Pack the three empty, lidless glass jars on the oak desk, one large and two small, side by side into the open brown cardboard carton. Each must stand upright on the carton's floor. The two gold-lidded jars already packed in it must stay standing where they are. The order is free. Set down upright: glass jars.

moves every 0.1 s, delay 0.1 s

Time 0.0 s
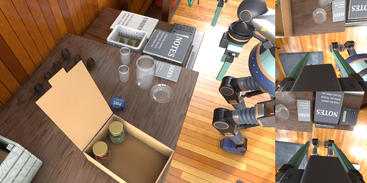C557 R587655447499600500539500592080e640607493 L574646366500600500538500592080e625605321

hold
L500500499
L498501495500498501500
L495504489501496502500
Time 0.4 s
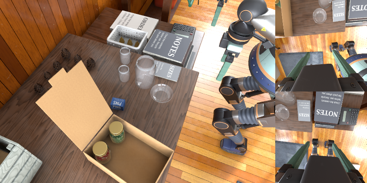C557 R587655447499600500539500592080e640607493 L574646365500600500538500592080e625606320

L492507482501493503500
L490509476501491505500
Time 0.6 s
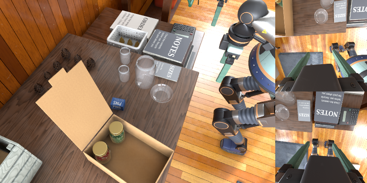C557 R587655447499600500539500592080e640607493 L572647362498600501534500594080e626608317

L488513471501489506500
L486519468501488506500
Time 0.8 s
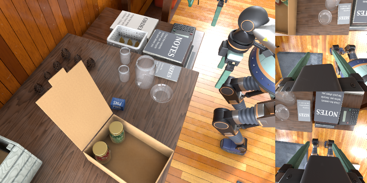C557 R587655447499600500539500592080e640607493 L570650357494600502527500596080e627613313

L484524469502487506500e505529482
L482528471502487507500e503534483
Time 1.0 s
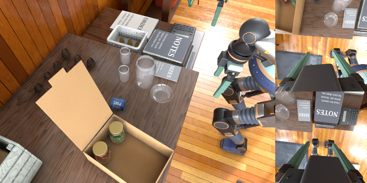C557 R587655447499600500539500592080e640607493 L566655349490599502518499598080e628620309

L480531476502488507500e499539485
L478534485502490506500e492541490
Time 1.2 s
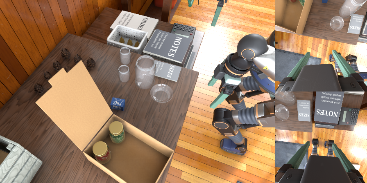C557 R587655447499600500539500592080e640607493 L562661343484599503508498600080e628629306

L475536494501492507500e488543494
L473535505501494508500e483543499
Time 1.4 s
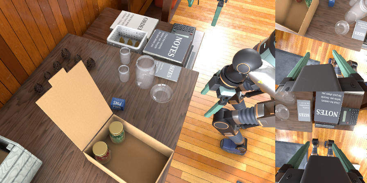C557 R587655447499600500539500592080e640607493 L557669341479598504500496600080e626638304

L470530516500496509500e478541505
L468525527500498510500e473537511
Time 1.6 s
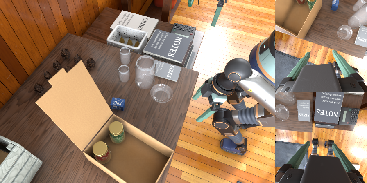C557 R587655447499600500539500592080e640607493 L550676343473596504497495600080e621648306

L468517535499500511500e472531515
L468508542499501513500e470523520
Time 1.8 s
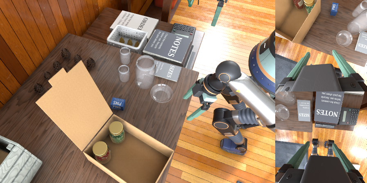C557 R587655446499600500539500592080e640607494 L543682350466594503496495600080e614655309

L470500547499503514500e470519523
L473494549499504514500e472511523
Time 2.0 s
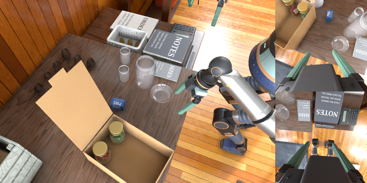C557 R587655447499600500539500592080e640607493 L536683359457590503497496600080e608659314

L477488547498505514500e475506522
L482484544498505513500e478503521
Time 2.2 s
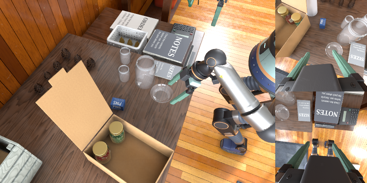C557 R587655447499600500539500592080e640607493 L531681370448585503501497600080e602661320

L486483540499504512500e481500520
L490485533500503510500e486500516
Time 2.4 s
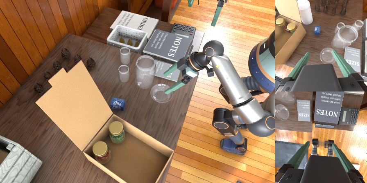C557 R587655447499600500539500592080e640607493 L527677380440580504505499600080e597661325

L493488524500503508500e490499512
L496491515500502505500e494498507
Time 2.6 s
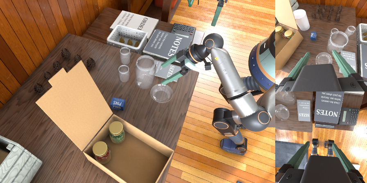C557 R587655447499600500539500592080e640607493 L525674386435576505507499600080e595661327

L499495507
L500499502500501501500
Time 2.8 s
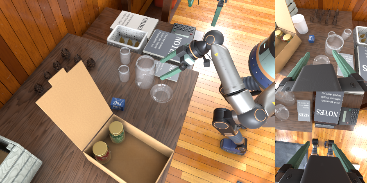C557 R587655447499600500539500592080e640607493 L525672389432573505508500600080e594660328

L500501500
hold
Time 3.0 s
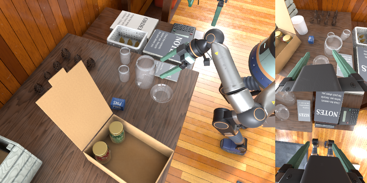C557 R587655447499600500539500592080e640607493 L525672389432573506508500600080e594660328

hold
L491501504500500500464
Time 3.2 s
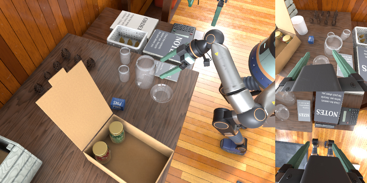C557 R587655447499600500539500592080e640607493 L525672389432573506509500600080e594660328

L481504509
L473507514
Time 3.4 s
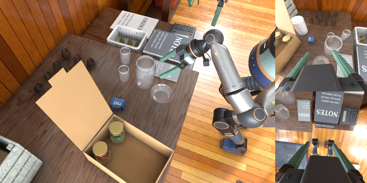C557 R587655447499600500539500592080e640607493 L522673390432573506509500600071e592661331

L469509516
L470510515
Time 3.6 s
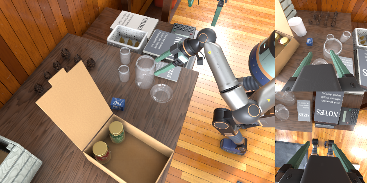C557 R587655447499600500539500592080e640607493 L516675394432573506509500600053e589662337

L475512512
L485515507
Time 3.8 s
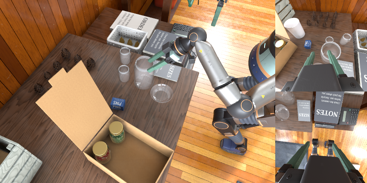C557 R587655447499600500539500592080e640607493 L509677397433574506509500600044e587663341

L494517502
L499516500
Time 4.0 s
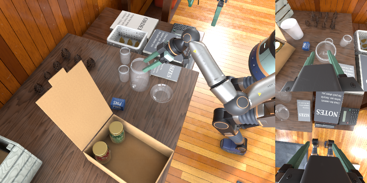C557 R587655447499600500539500592080e640607493 L507681398432574506509500600044e587665342

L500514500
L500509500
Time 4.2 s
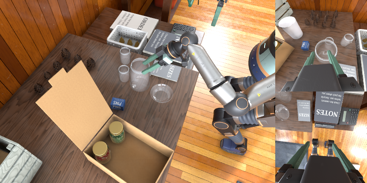C557 R587655447499600500539500592080e640607493 L507684398432573506509500600044e588666341

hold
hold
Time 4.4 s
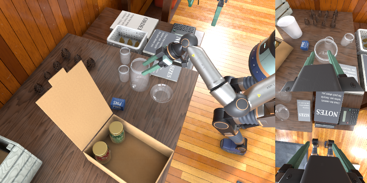C557 R587655447499600500539500592080e640607493 L506684398432573506509499600044e588666341

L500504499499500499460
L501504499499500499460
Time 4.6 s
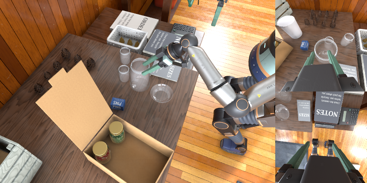C557 R587655447499600500539500592080e640607493 L506684398432573507509499600044e588666341

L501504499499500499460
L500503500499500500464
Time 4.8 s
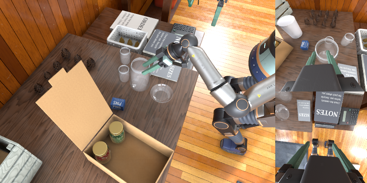C557 R587655447499600500539500592080e640607493 L507685398432573506508499600026e588666341

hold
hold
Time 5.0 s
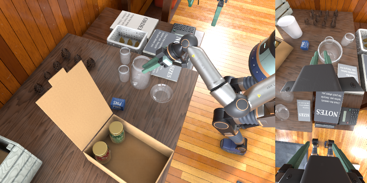C557 R587655447499600500539500592080e640607493 L506685398432573506508500600009e588666341

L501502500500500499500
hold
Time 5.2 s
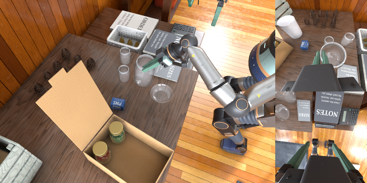C557 R587655447499600500539500592080e640607493 L506685398432573506508500600006e588666341

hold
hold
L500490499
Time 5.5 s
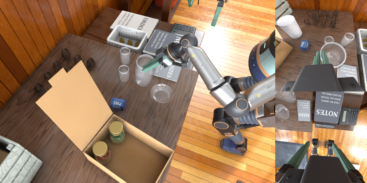C557 R587655447499600500539500592080e640607493 L507685399432573506508499600006e588666341

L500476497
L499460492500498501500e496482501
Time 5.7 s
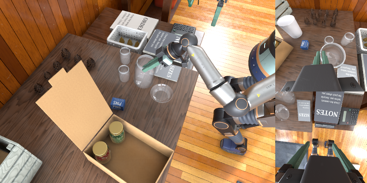C557 R587655447500600500539500592080e640607493 L506681398433574505509501600006e587665342

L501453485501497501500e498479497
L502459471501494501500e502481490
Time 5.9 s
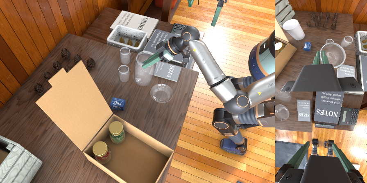C557 R587655447499600500539500592080e640607493 L507671395433574504507501600006e586660342

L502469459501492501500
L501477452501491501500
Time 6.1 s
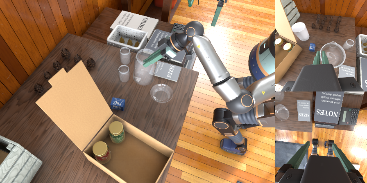C557 R587655447499600500539500592080e640607493 L507665386432574500501500600006e587657338

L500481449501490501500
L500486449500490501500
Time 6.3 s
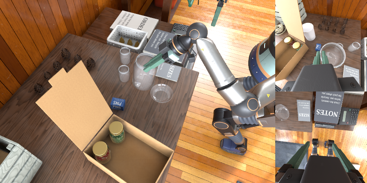C557 R587655447499600500539500592080e640607493 L507661375432573495493500600006e590655334

L499488449500490501500
L497488448500489501500
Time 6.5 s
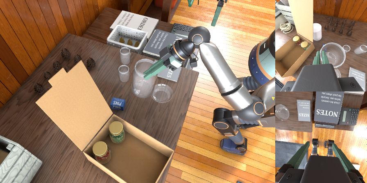C557 R587655447499600500539500592080e640607493 L507658363433573490485500599006e592654330

L495488448500489500500
L493487449500490500500
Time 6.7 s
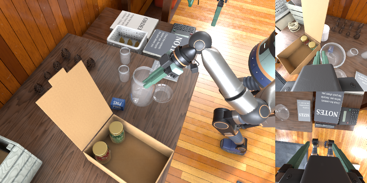C557 R587655447499600500539500592080e640607493 L505656351434573484477500597006e594653328

L492487449501490501500
L491487448500489501500
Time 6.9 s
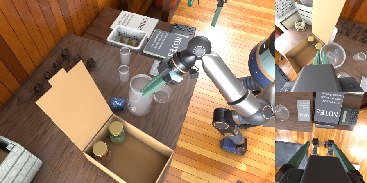C557 R587655447499600500539500592080e640607493 L504654340435574480470500595006e594652327

L489487450500490501500e499488502
L486488452500490501500e497485505
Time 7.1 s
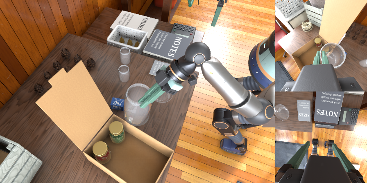C557 R587655446499600500539500592080e640607493 L501651329437574475462500593006e594649327

L486489451500490501500e493485510
L485493452500490501500
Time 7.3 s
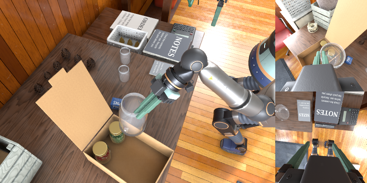C557 R587655447499600500539500592080e640607493 L498649318440574470455500589006e593646329

L485498456500491501500
L489506470499494501500
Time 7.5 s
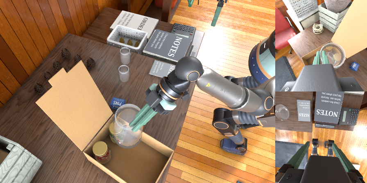C557 R587655447499600500539500592080e640607493 L494649308442574466449500586006e590642333

L494512484499497501500
L497508494500499501500
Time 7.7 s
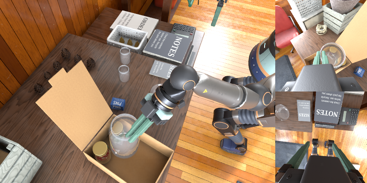C557 R587655447499600500539500592080e640607493 L493653304443573463447501585006e590642334

L499501499
L500498502
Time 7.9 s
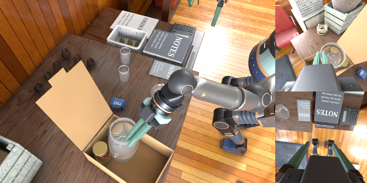C557 R587655447499600500539500592080e640607493 L493653303443573464446500584006e590642334

hold
hold
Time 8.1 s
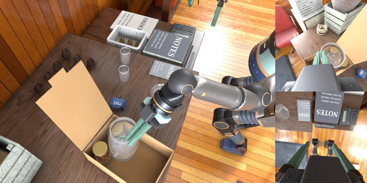C557 R587655447499600500539500592080e640607493 L493653303443573464446500584006e590642334

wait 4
L500498501
hold
hold
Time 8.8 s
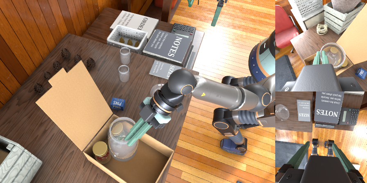C557 R587655447499600500539500592080e640607493 L492653303443573464446500584006e590642334

hold
L500507503502500498500
L499518505503500496500
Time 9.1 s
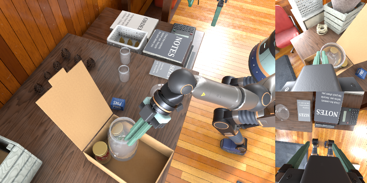C557 R587655447499600500539500592080e640607493 L492654303443574464446500584006e589642335

L499530505503500497500
L500539502
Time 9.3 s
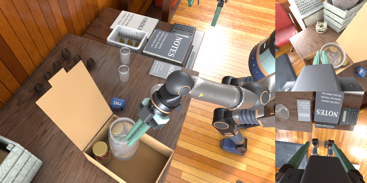C557 R587655447499600500539500592080e640607493 L492659305446577466447500585006e589644335

L501542499
L501540500
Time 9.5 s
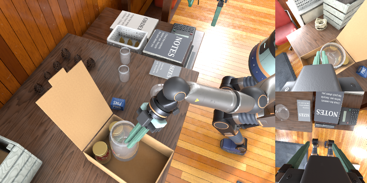C557 R587655446499600500539500592080e640607493 L492669305446577466446500584006e591651332

L501533501
L501525501
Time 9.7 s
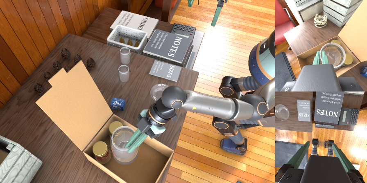C557 R587655447499600500539500592080e640607493 L492677305446577466446500584006e593655330

L501517501
L501511500
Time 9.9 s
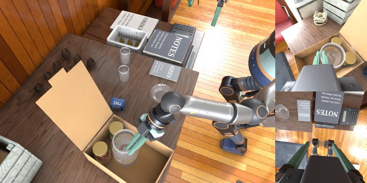C557 R587655446499600500539500592080e640607493 L492683305446577466446500584006e593657329

L501505500
hold
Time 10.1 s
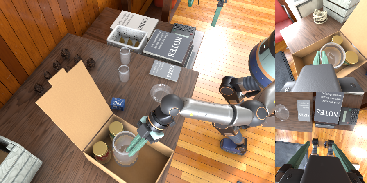C557 R587655447499600500539500592080e640607493 L492685305446577466446500584006e594658328

L500500501
hold
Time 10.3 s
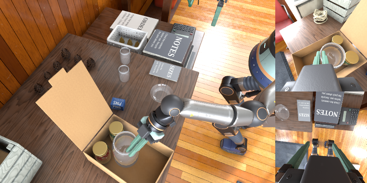C557 R587655447499600500539500592080e640607493 L492685305446577466446500584006e594658328

L500499500
hold
hold
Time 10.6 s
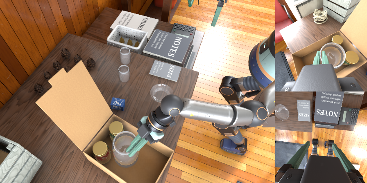C557 R587655447499600500539500592080e640607493 L492685305446577466446500584006e594657329

hold
L500500500500500500524
hold
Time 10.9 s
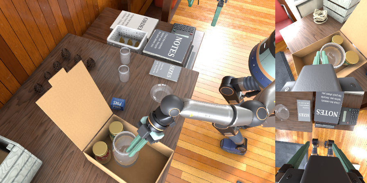C557 R587655447499600500539500592080e640607493 L492685305446577466446500584006e593657329

hold
hold
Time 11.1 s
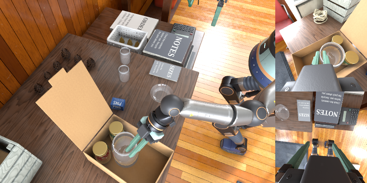C557 R587655447499600500539500592080e640607493 L492684305446577466446500584020e593657329

hold
hold
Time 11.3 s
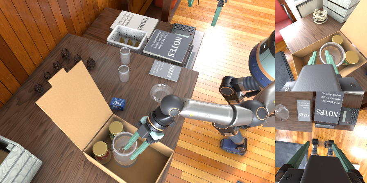C557 R587655447499600500539500592080e640607493 L492685305446577466446500584030e593657329

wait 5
L501501500
hold
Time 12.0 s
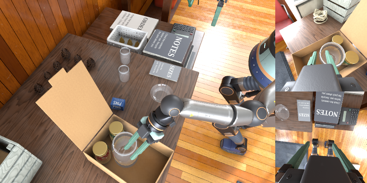C557 R587655447499600500539500592080e640607493 L492685305446577466446500584030e594658328

L500500500
hold
L500499500
L499490502
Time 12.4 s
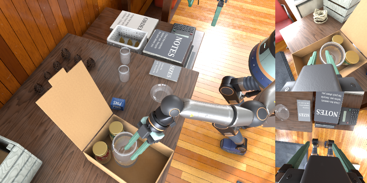C557 R587655447499600500539500592080e640607493 L492685305446577466446500584030e594658328

L499478505500501500504
L498474519499504500500
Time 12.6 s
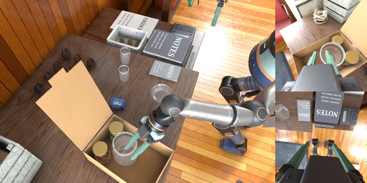C557 R587655447499600500539500592080e640607493 L492682305446577466446500584031e593656329

L497476534499507501503
L495485547499509501500
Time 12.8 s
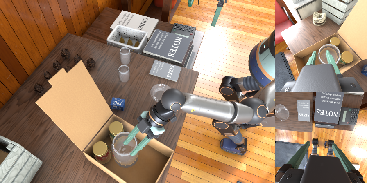C557 R587655447499600500539500592080e640607493 L492676311444577468450500587037e592655330

L495496553499510501504
L495504556499511502500
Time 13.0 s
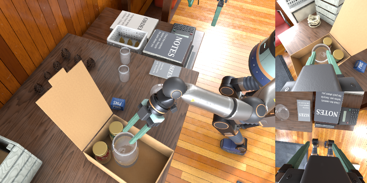C557 R587655447499600500539500592080e640607493 L491673321441576471456500590040e591656332

L495507556500512502504
L495508556500512502500
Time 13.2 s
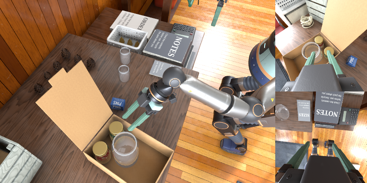C557 R587655447499600500539500592080e640607493 L490674334438574476464500593044e591659333

L495509556500511502503e495507510
L495509555500511502500e494504511
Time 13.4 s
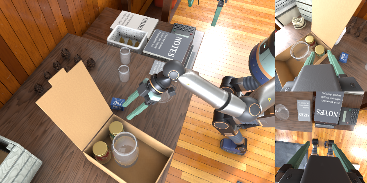C557 R587655447499600500539500592080e640607493 L489676346435573481472500596048e590660335

L495508555500511502504
L496508556500512502500
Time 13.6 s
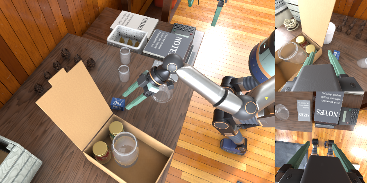C557 R587655447499600500539500592080e640607493 L488678358432572486480500598051e588661338

L496508555500512502504
L496509556500511502500
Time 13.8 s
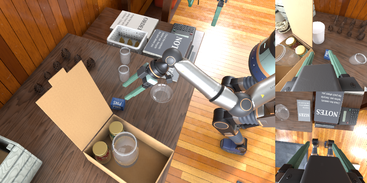C557 R587655447499600500539500592080e640607493 L487680370430571492489500599055e586663342

L495508556500511502504
L495508555500511502500
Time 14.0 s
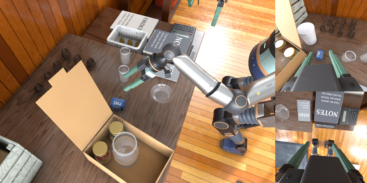C557 R587655447499600500539500592080e640607493 L486682383429570498497500600059e585665348

L496507556500511502503
L497508555500511502500
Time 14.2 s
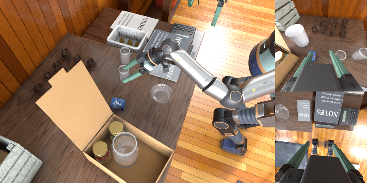C557 R587655447499600500539500592080e640607493 L485683395428569504506500600063e583666354

L496508555501511502504
L496508555501511502500e496500529
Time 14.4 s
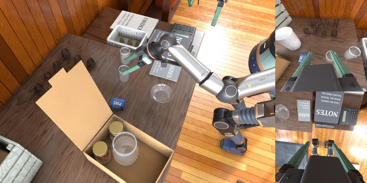C557 R587655447499600500539500592080e640607493 L485685407428568510514500599066e582666361

L496507555500511503504e496496530
L497507555500511503500e497496533
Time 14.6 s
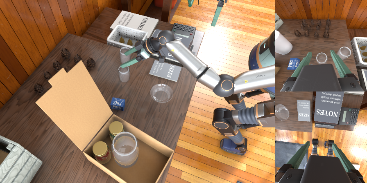C557 R587655447499600500539500592080e640607493 L484687420428567517523500597070e581665368

L497507553501511502500e499497536
L497506544501509502500
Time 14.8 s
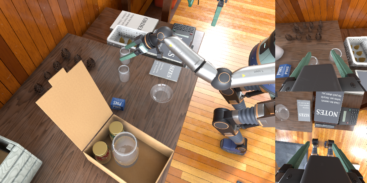C557 R587655447499600500539500592080e640607493 L483689432428566523531501595071e581665376

L498504532501507502500
L499502517
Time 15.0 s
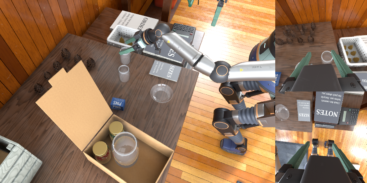C557 R587655447499600500539500592080e640607493 L483690441429565528537500593071e581664382

L500500506500501500500
hold
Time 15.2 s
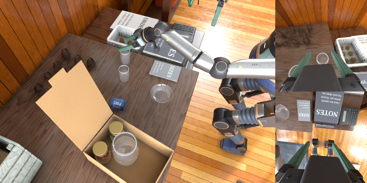C557 R587655447499600500539500592080e640607493 L483690444429564530539500592071e581664383

hold
hold
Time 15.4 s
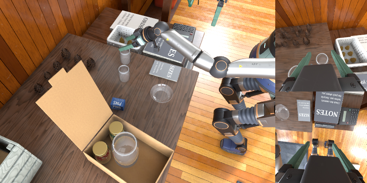C557 R587655447499600500539500592080e640607493 L483690444429564530539500592071e581663383

L500508500
L500516500
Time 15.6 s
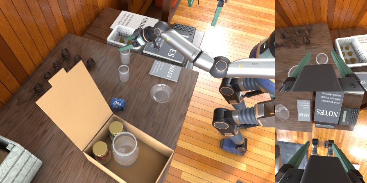C557 R587655447499600500539500592080e640607493 L483691444429564530539500592071e581664383

L500519500
L500518501
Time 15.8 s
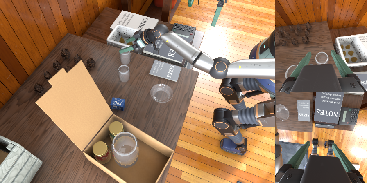C557 R587655447499600500539500592080e640607493 L483696444429564529539500592071e582666383

L500515501
L501512500
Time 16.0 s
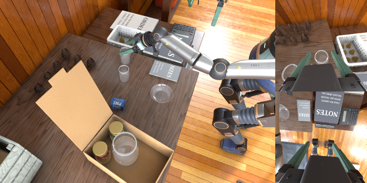C557 R587655447499600500539500592080e640607493 L483699444429564530539500592071e582667384

L501507499
hold
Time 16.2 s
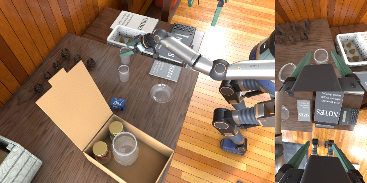C557 R587655447499600500539500592080e640607493 L483701444429564529539500592071e582668383

hold
L499500500500500500460
L499500500500500500460
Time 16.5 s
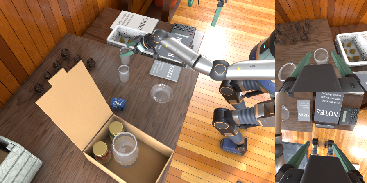C557 R587655447499600500539500592080e640607493 L483701444429564529539500592071e582668383

L500500501500500500460
L500500500500500500460
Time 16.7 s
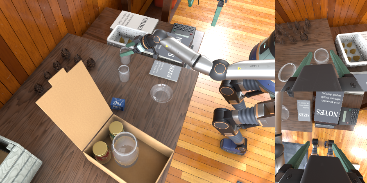C557 R587655447499600500539500592080e640607493 L483701444429564529539500592054e582668384

L500500500500500500460
L500500500500500500490
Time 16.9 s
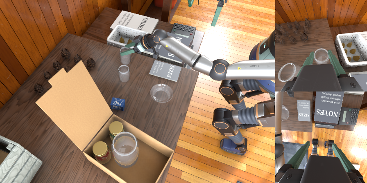C557 R587655447499600500539500592080e640607493 L483701444429564529539500592048e582668384

L500500500500500500490
L500500500500500500490
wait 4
L500487500
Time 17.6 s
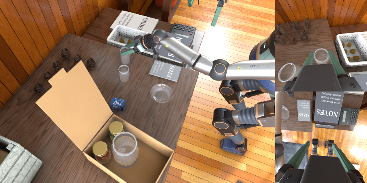C557 R587655447499600500539500592080e640607493 L483701444429564529539500592048e582668384

L500473500
L500458500
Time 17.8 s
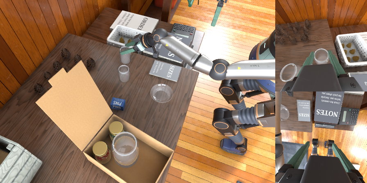C557 R587655447499600500539500592080e640607493 L483695444429564529539500592048e582666383

L500449500
L500446500
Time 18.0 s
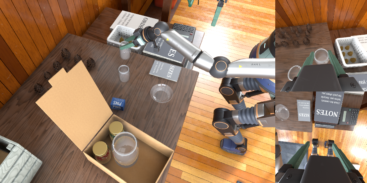C557 R587655447499600500539500592080e640607493 L483684444430564530539500592048e581661384

L500446500
L501446498
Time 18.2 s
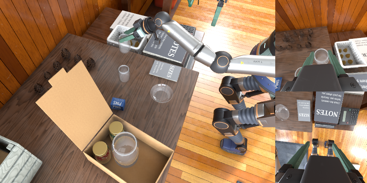C557 R587655447499600500539500592080e640607493 L483673444430565530539500592048e580654386

L503447494
L509453483500499501500e497480485
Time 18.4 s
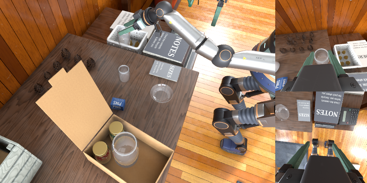C557 R587655447499600500539500592080e640607493 L484661443430565530539500592048e581648387

L516461472500498500500e496491469
L521472462500498500500e496501458
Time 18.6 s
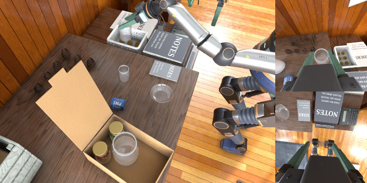C557 R587655447499600500539500592080e640607493 L487652437429564529538500593048e580646380

L524481458500498500500
L525489454500497500500
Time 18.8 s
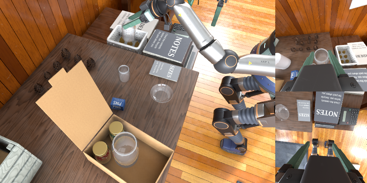C557 R587655447499600500539500592080e640607493 L492647427428564527536501593048e579647370

L525494452
L523497451500498499500
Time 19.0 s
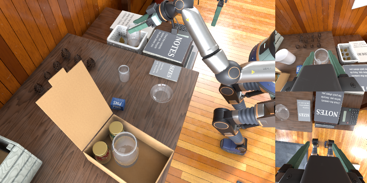C557 R587655447499600500539500592080e640607493 L497645417427564526534501594048e580650359

L522499450500497499500
L521500450500497499500
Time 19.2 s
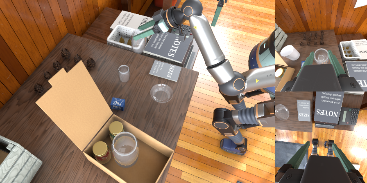C557 R587655447499600500539500592080e640607493 L502645406427564525532500595048e582652350

L520500448500497500500
L517500447500497500500
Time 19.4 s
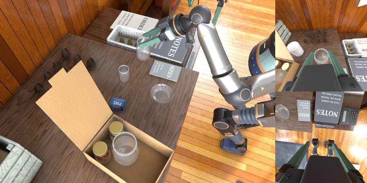C557 R587655447499600500539500592080e640607493 L506644395427564523530500595048e586654341

L514500447500497499500
L511500447500497499500
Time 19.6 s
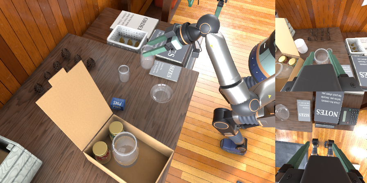C557 R587655447499600500539500592080e640607493 L509644383426564522528500596048e590655333

L509500445500497500500
L507499445500497500500
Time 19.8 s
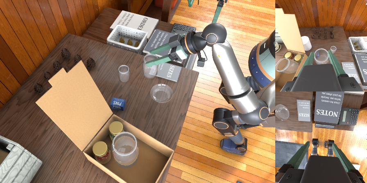C557 R587655447499600500539500592080e640607493 L511645371426564520526500596048e596655325

L504498445500497500500e525493473
L501499445499497500500
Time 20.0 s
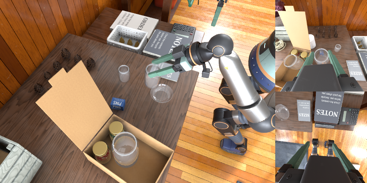C557 R587655447499600500539500592080e640607493 L512644359426564519524500597048e601654319

L498499444499497500500
L495499446500497500500
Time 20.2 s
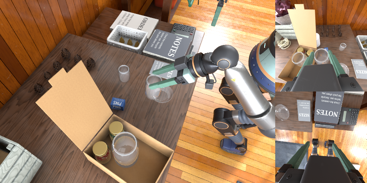C557 R587655447499600500539500592080e640607493 L512644347425564517522500597048e606652315

L494500446500497500500
L492502445499497500500
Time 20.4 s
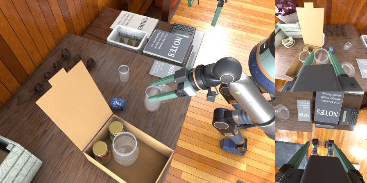C557 R587655447499600500539500592080e640607493 L510644335425564516521500598048e608652313

L490505445499497500500
L489509447500497500500
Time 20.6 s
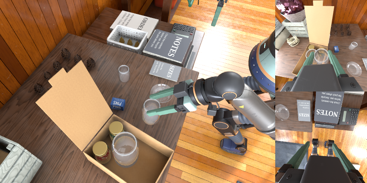C557 R587655447499600500539500592080e640607493 L508645323425565515519500598048e609651313

L489513449500496500500
L489519452
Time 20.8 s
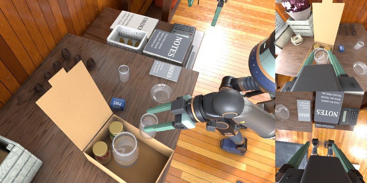C557 R587655447499600500539500592080e640607493 L505648312425565513517499599048e608651313

L489526457499497501500
L491535465
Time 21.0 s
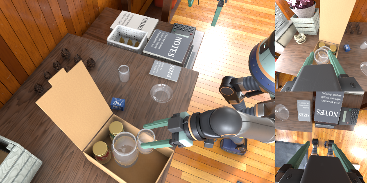C557 R587655447499600500539500592080e640607493 L503654302424564512515500599048e607652314

L493541474499498500500
L496536485
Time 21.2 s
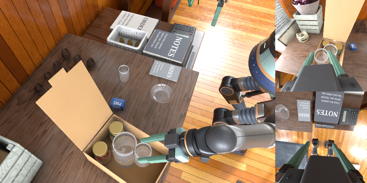C557 R587655447499600500539500592080e640607493 L501663296424564511514500599048e608653313

L499527494
L500514499
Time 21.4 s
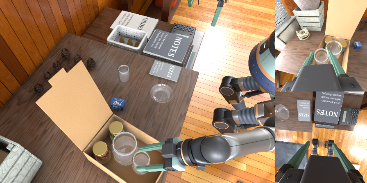C557 R587655447499600500539500592080e640607493 L501670295424564510514500599048e610655312

hold
hold
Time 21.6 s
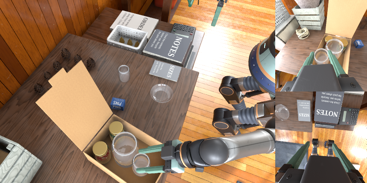C557 R587655447499600500539500592080e640607493 L500671295424564510513500599048e610655312

L501499500
hold
hold
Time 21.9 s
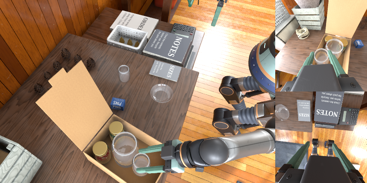C557 R587655447499600500539500592080e640607493 L501671295424564510513500599048e610655312

hold
L500509499
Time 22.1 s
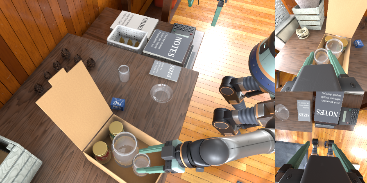C557 R587655447499600500539500592080e640607493 L501671295424564510513500599048e610655312

L500521498
L500531498
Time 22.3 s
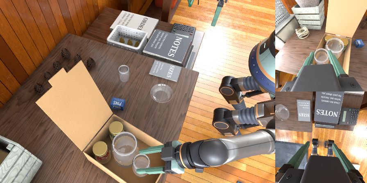C557 R587655447499600500539500592080e640607493 L501675294424564510513500599048e611656311

L500537500
L501539500
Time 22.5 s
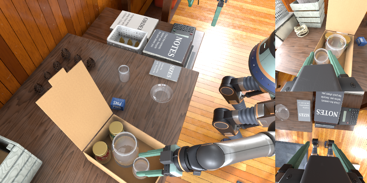C557 R587655447499600500539500592080e640607493 L500683294424564510513500599048e613657310

L501538500e504503497
L501532500e501505499
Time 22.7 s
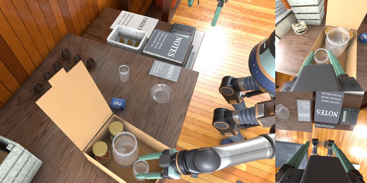C557 R587655447499600500539500592080e640607493 L500692294424564510513500599048e614658309

L501524500e499506500
L500516500e499505501
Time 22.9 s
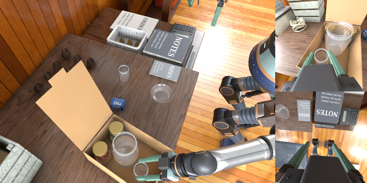C557 R587655446499600500539500592080e640607493 L500697294424564510513500599048e615659309

L500512500e499503501
Le499501500
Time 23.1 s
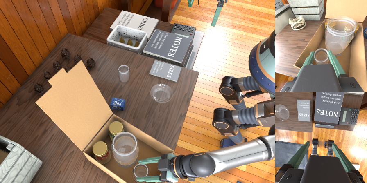C557 R587655447499600500539500592080e640607493 L500700294423564510513500599048e614660310

L501503500500501499500
hold
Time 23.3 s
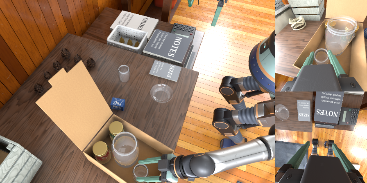C557 R587655447499600500539500592080e640607493 L500700294423563511514500599048e614660310

hold
L501501501
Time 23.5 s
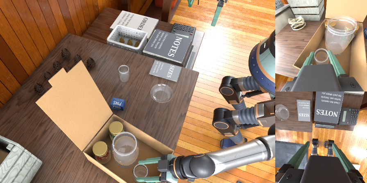C557 R587655447499600500539500592080e640607493 L500700294423563511514500599048e614660310

L501501501500500499515
L501500500500500499500
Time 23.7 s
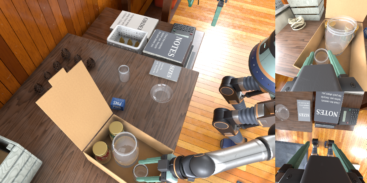C557 R587655447499600500539500592080e640607493 L500700294424564511514500599050e614660310

hold
hold
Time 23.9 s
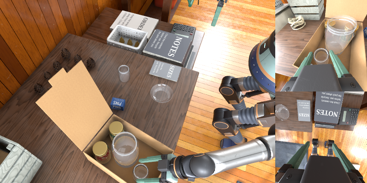C557 R587655447499600500539500592080e640607493 L501700294424564511514500599063e614660310

L500500500
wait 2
L500487500
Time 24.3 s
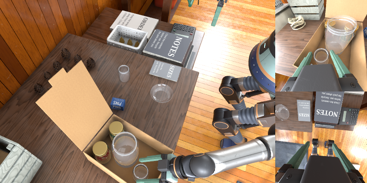C557 R587655447499600500539500592080e640607493 L501700294424564511514500599063e614660310

L499473501
L499461506
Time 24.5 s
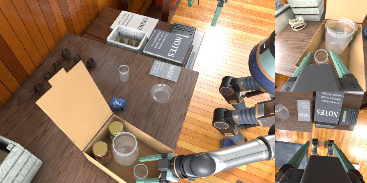C557 R587655447499600500539500592080e640607493 L500694294424564511514500599063e614658310

L498456513
L496457524500500499500
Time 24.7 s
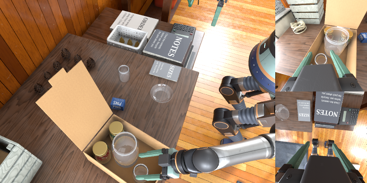C557 R587655447499600500539500592080e640607493 L500684297424564511514500599063e614656310

L493465536500500498500
L491476545500501498500
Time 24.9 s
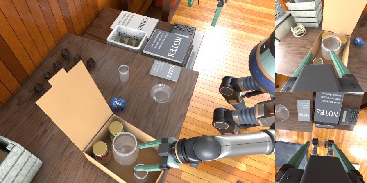C557 R587655447499600500539500592080e640607493 L499676305425566510514500599063e611656311

L491486549500501498503
L491495552500501498500
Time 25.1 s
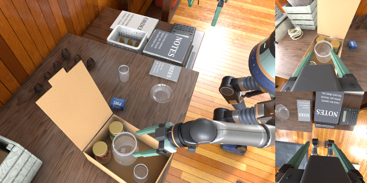C557 R587655447499600500539500592080e640607493 L497673315427567511514500599066e608657313

L491501552
L491505554500501498500e487506513
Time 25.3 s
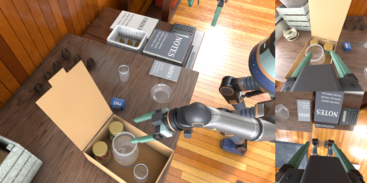C557 R587655447499600500539500592080e640607493 L495673326427568511515500599066e605659316

L491508553500501498500
L492509551500501498500
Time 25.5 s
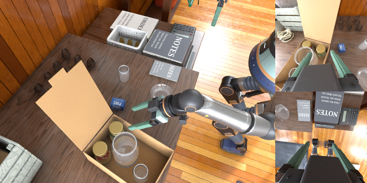C557 R587655447499600500539500592080e640607493 L493674338428569511515500599066e602660319

L492511553500501498503
L491511552500501498500
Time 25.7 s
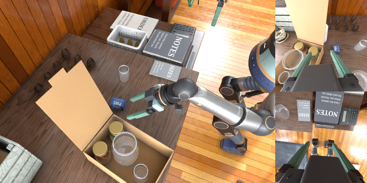C557 R587655447499600500539500592080e640607493 L492677350430570511516500599067e598662324

L491511552500501498500
L492512551500501498500
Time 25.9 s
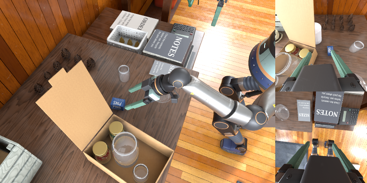C557 R587655447499600500539500592080e640607493 L490679361431571511516500599069e593663330

L492511551500501498500
L491511551500501498500
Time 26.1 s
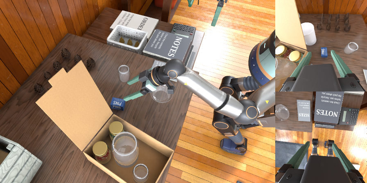C557 R587655447499600500539500592080e640607493 L488682372432573512517500599069e589665337

L491511551499501498500
L492511552499500498500
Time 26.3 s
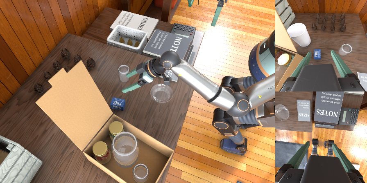C557 R587655447499600500539500592080e640607493 L486684384434574512518500598069e586665345

L492511551500500498503e487496538
L491511550500501498500
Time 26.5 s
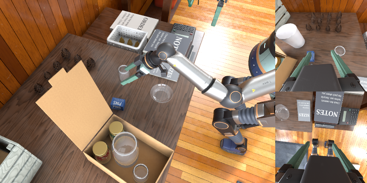C557 R587655447499600500539500592080e640607493 L485687395435575512517500598069e583664354

L491510547
L494508539500501499500
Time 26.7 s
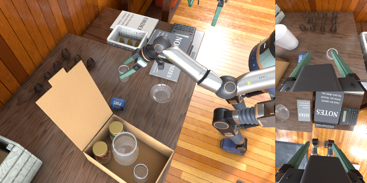C557 R587655447499600500539500592080e640607493 L483689406436576512518500598072e581663364

L496505527
L498502514500500500500
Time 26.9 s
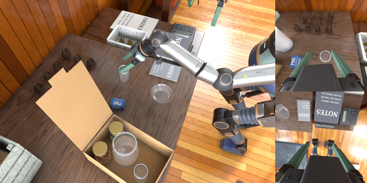C557 R587655447499600500539500592080e640607493 L482690412437577512519500598072e580662370

hold
hold
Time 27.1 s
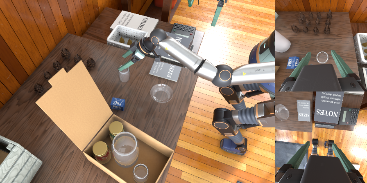C557 R587655447499600500539500592080e640607493 L482690413437576512518500598072e580662371

hold
hold
L501509501
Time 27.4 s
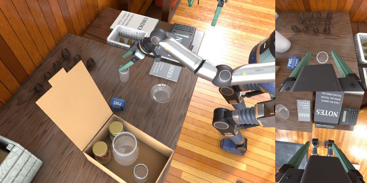C557 R587655447499600500539500592080e640607493 L482690413437576512518500598072e580662371

L502517502
L501520501
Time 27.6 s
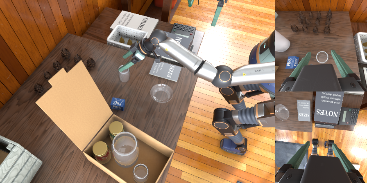C557 R587655447499600500539500592080e640607493 L482694414437576512518500598072e580664371

L500519500
L500517500
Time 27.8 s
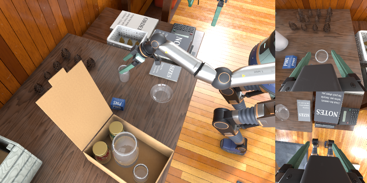C557 R587655447499600500539500592080e640607493 L482698414437576512518500598072e581666370

L501513500
L500507500
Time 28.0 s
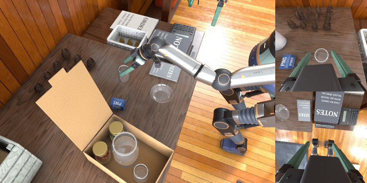C557 R587655447499600500539500592080e640607493 L482701414437576512518500598072e581667370

hold
hold
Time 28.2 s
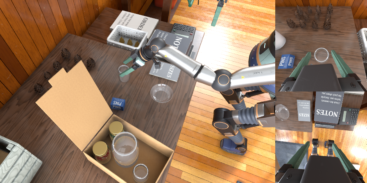C557 R587655447499600500539500592080e640607493 L482702414436576512518500598072e581668370

L500500500500500500460
L500500500500500500460
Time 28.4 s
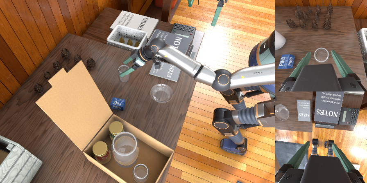C557 R587655447499600500539500592080e640607493 L482702414436576512518500598067e581668370

L500500500500500500460
L500500500500500500460
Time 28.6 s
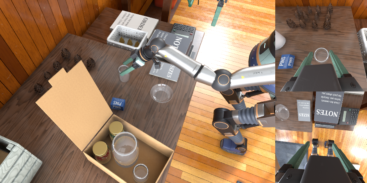C557 R587655447499600500539500592080e640607493 L482702414436576512518500598049e581668370

L500500500500500500460
L500500500500500500490
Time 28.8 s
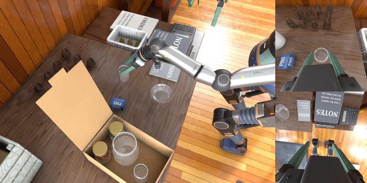C557 R587655447499600500539500592080e640607493 L482702414436576512518500598048e581668370

L500500500500500500490
L500500500500500500490
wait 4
L500487500
L500473500
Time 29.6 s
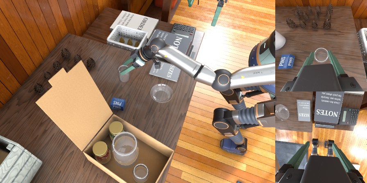C557 R587655447499600500539500592080e640607493 L482702414437577512518500598048e581667370

L500458500
L500450500
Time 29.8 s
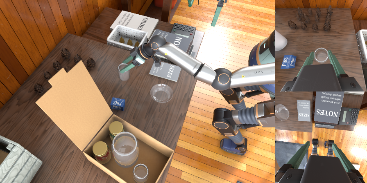C557 R587655447499600500539500592080e640607493 L482694413437576512518500598048e580663371

L501445499500499500500
L504447497e497470503
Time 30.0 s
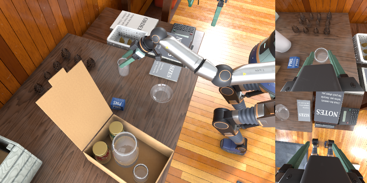C557 R587655447499600500539500592080e640607493 L482683413437576512518500598048e579657372

L510449491500497500500e499474494
L516452483500495500500
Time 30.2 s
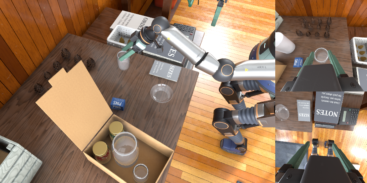C557 R587655447499600500539500592080e640607493 L484671412437577511517500599048e579651371

L523458477500493500500
L528466472500491500500
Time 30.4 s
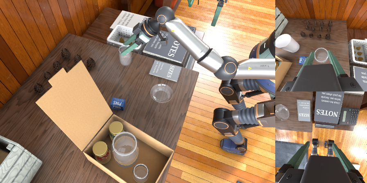C557 R587655447499600500539500592080e640607493 L488661408436576508513500599048e579648367

L531473467500489500500
L533478463500488500500
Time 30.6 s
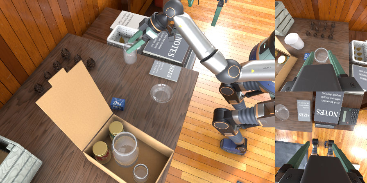C557 R587655447499600500539500592080e640607493 L495654402435576503506500600048e580648361

L533484460501488499500
L532488457500487499500
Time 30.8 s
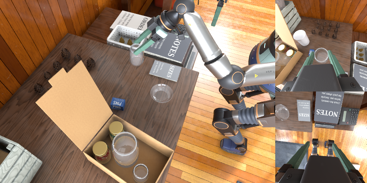C557 R587655447499600500539500592080e640607493 L502649393435576498496500600048e581648354

L529491454500486499500
L527493451500486500500e512500468
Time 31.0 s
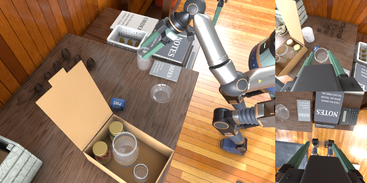C557 R587655447499600500539500592080e640607493 L509646383436576491487500599048e583649348

L522495448500486500500
L518497446500486499500
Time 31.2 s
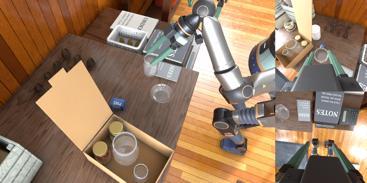C557 R587655447499600500539500592080e640607493 L514645372437576485476500597048e586649340

L512499446500486499500
L507500444500485500500
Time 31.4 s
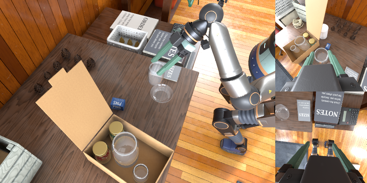C557 R587655447499600500539500592080e640607493 L517644361440577479466500594048e589649335

L502502444500486500500
L498505445500487500500
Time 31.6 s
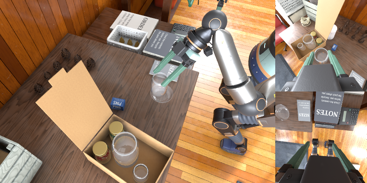C557 R587655447499600500539500592080e640607493 L518645348442577472456500590048e592649331

L495508446499487500500
L493512447499487500500
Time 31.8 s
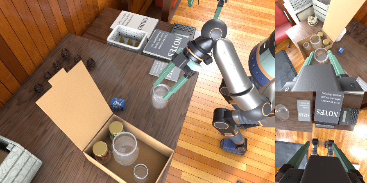C557 R587655447499600500539500592080e640607493 L517646336446577466447500585048e594650327

L492519451500489501500e511502485
L491526455500490501500
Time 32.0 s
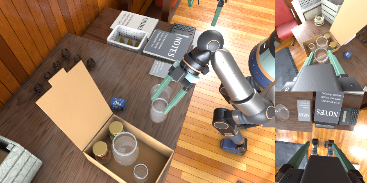C557 R587655447499600500539500592080e640607493 L515650325449577461439500580048e596650325

L493534463500491500500
L494539474500494500500
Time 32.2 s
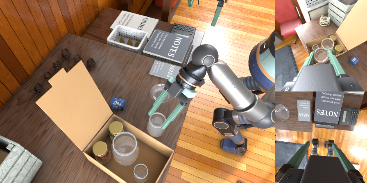C557 R587655446499600500539500592080e640607493 L514656315452577458434500575048e598652322

L497535485
L499526494500499500500
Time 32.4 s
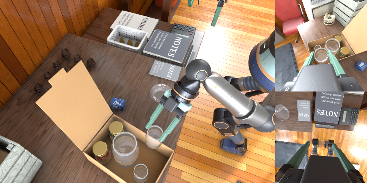C557 R587655447499600500539500592080e640607493 L512665310454577456431500572048e601655320

L500514500
L500504501
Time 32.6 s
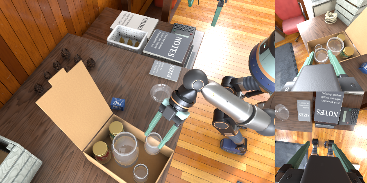C557 R587655447499600500539500592080e640607493 L512670309454577455430500572048e602656319

hold
hold
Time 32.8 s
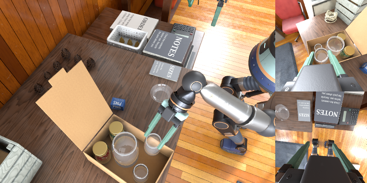C557 R587655447499600500539500592080e640607493 L512670309454577455430500572048e602656319

hold
L500510498
L499522496
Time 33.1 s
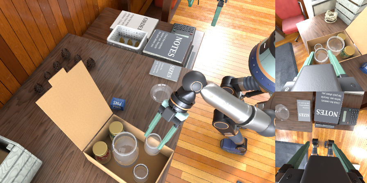C557 R587655447499600500539500592080e640607493 L512671309454577455430500572048e602656318

L499532497
L500539500
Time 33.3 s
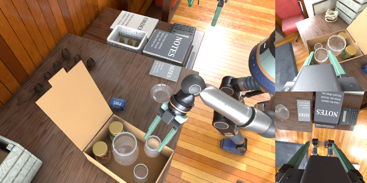C557 R587655447499600500539500592080e640607493 L512677308454577455430500572048e604657317

L500541501
L500540501
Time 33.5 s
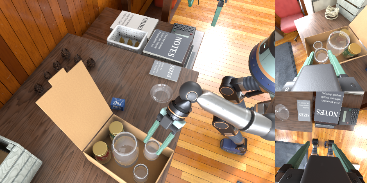C557 R587655447499600500539500592080e640607493 L512686308454576455430500571048e606659316

L501533500
L501525500
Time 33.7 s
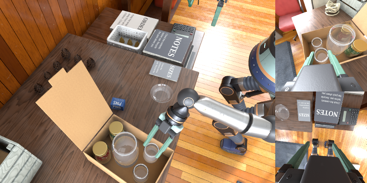C557 R587655447499600500539500592080e640607493 L512695308454576455430500571048e607661315

L500517500
L500512501
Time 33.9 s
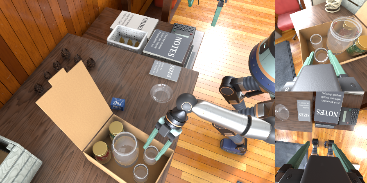C557 R587655447499600500539500592080e640607493 L512699308454576455430500571048e607661315

L500506501
hold
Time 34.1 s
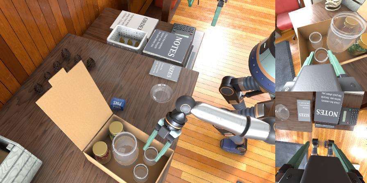C557 R587655447499600500539500592080e640607493 L512701308454576454430500571048e608662315

hold
L501502500
L500501500501500499515
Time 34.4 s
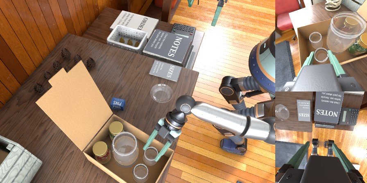C557 R587655447499600500539500592080e640607493 L512701308454576454430500571048e608662315

hold
hold
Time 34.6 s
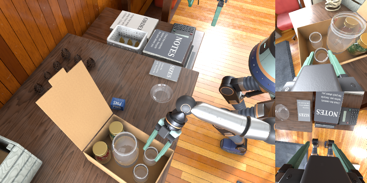C557 R587655447499600500539500592080e640607493 L512701308454577455430500571057e607662315

L501499500
hold
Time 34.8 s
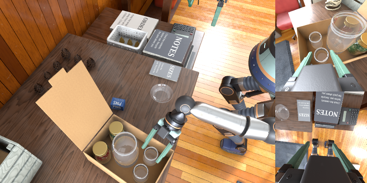C557 R587655447499600500539500592080e640607493 L512701308454577455430500571063e607662315

hold
hold
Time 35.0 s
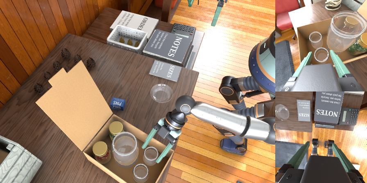C557 R587655447499600500539500592080e640607493 L512701308454577455430500571063e607662315

L500488500
L500475500
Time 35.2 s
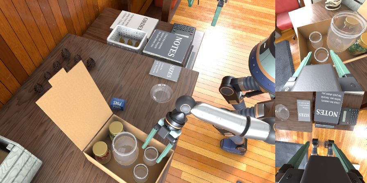C557 R587655447499600500539500592080e640607493 L512699308454577455430500571063e607661315

L501462502e497491501
L503455504500500500505e495488502
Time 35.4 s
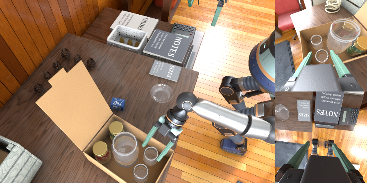C557 R587655447499600500539500592080e640607493 L512691309454577455430500571063e607659315

L507452507
L511455512500500500511
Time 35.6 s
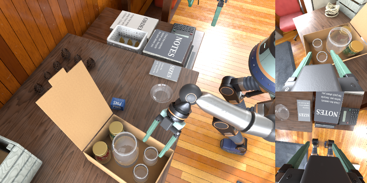C557 R587655447499600500539500592080e640607493 L514680310454577455430500572068e606657316

L518462518
L523469522499500500504
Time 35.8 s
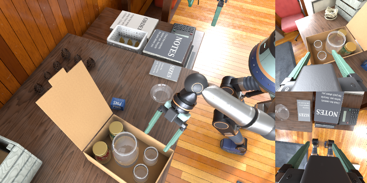C557 R587655447499600500539500592080e640607493 L517672314454577456430500572076e605655316

L520478519
L515485515
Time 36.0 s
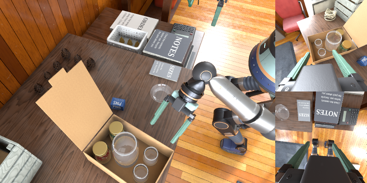C557 R587655447499600500539500592080e640607493 L522666318454576455430500572080e605655316

L508494508
L502499503
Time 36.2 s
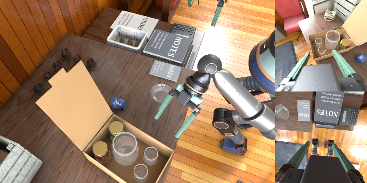C557 R587655447499600500539500592080e640607493 L524664320454576455430500572080e605654316

hold
hold
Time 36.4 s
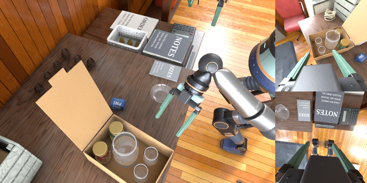C557 R587655447499600500539500592080e640607493 L524665321454576455430500572080e605654316

hold
hold
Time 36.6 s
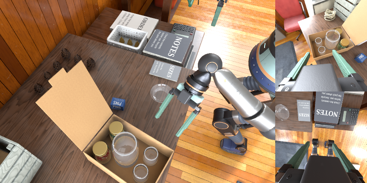C557 R587655447499600500539500592080e640607493 L524665321454576455430500572080e605654316

hold
hold
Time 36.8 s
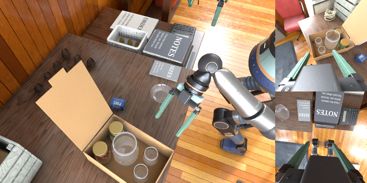C557 R587655447499600500539500592080e640607493 L524665321454577455430500572080e605654316

hold
hold
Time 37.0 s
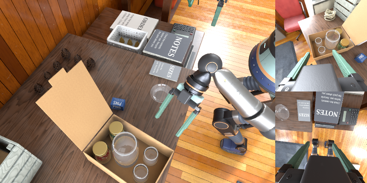C557 R587655447499600500539500592080e640607493 L524665321454577455430500572080e605654316

hold
hold
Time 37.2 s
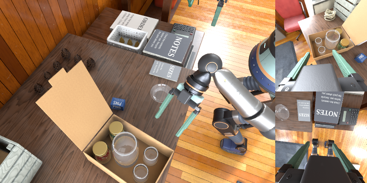C557 R587655447499600500539500592080e640607493 L524665321454577455430500572080e605654316

done
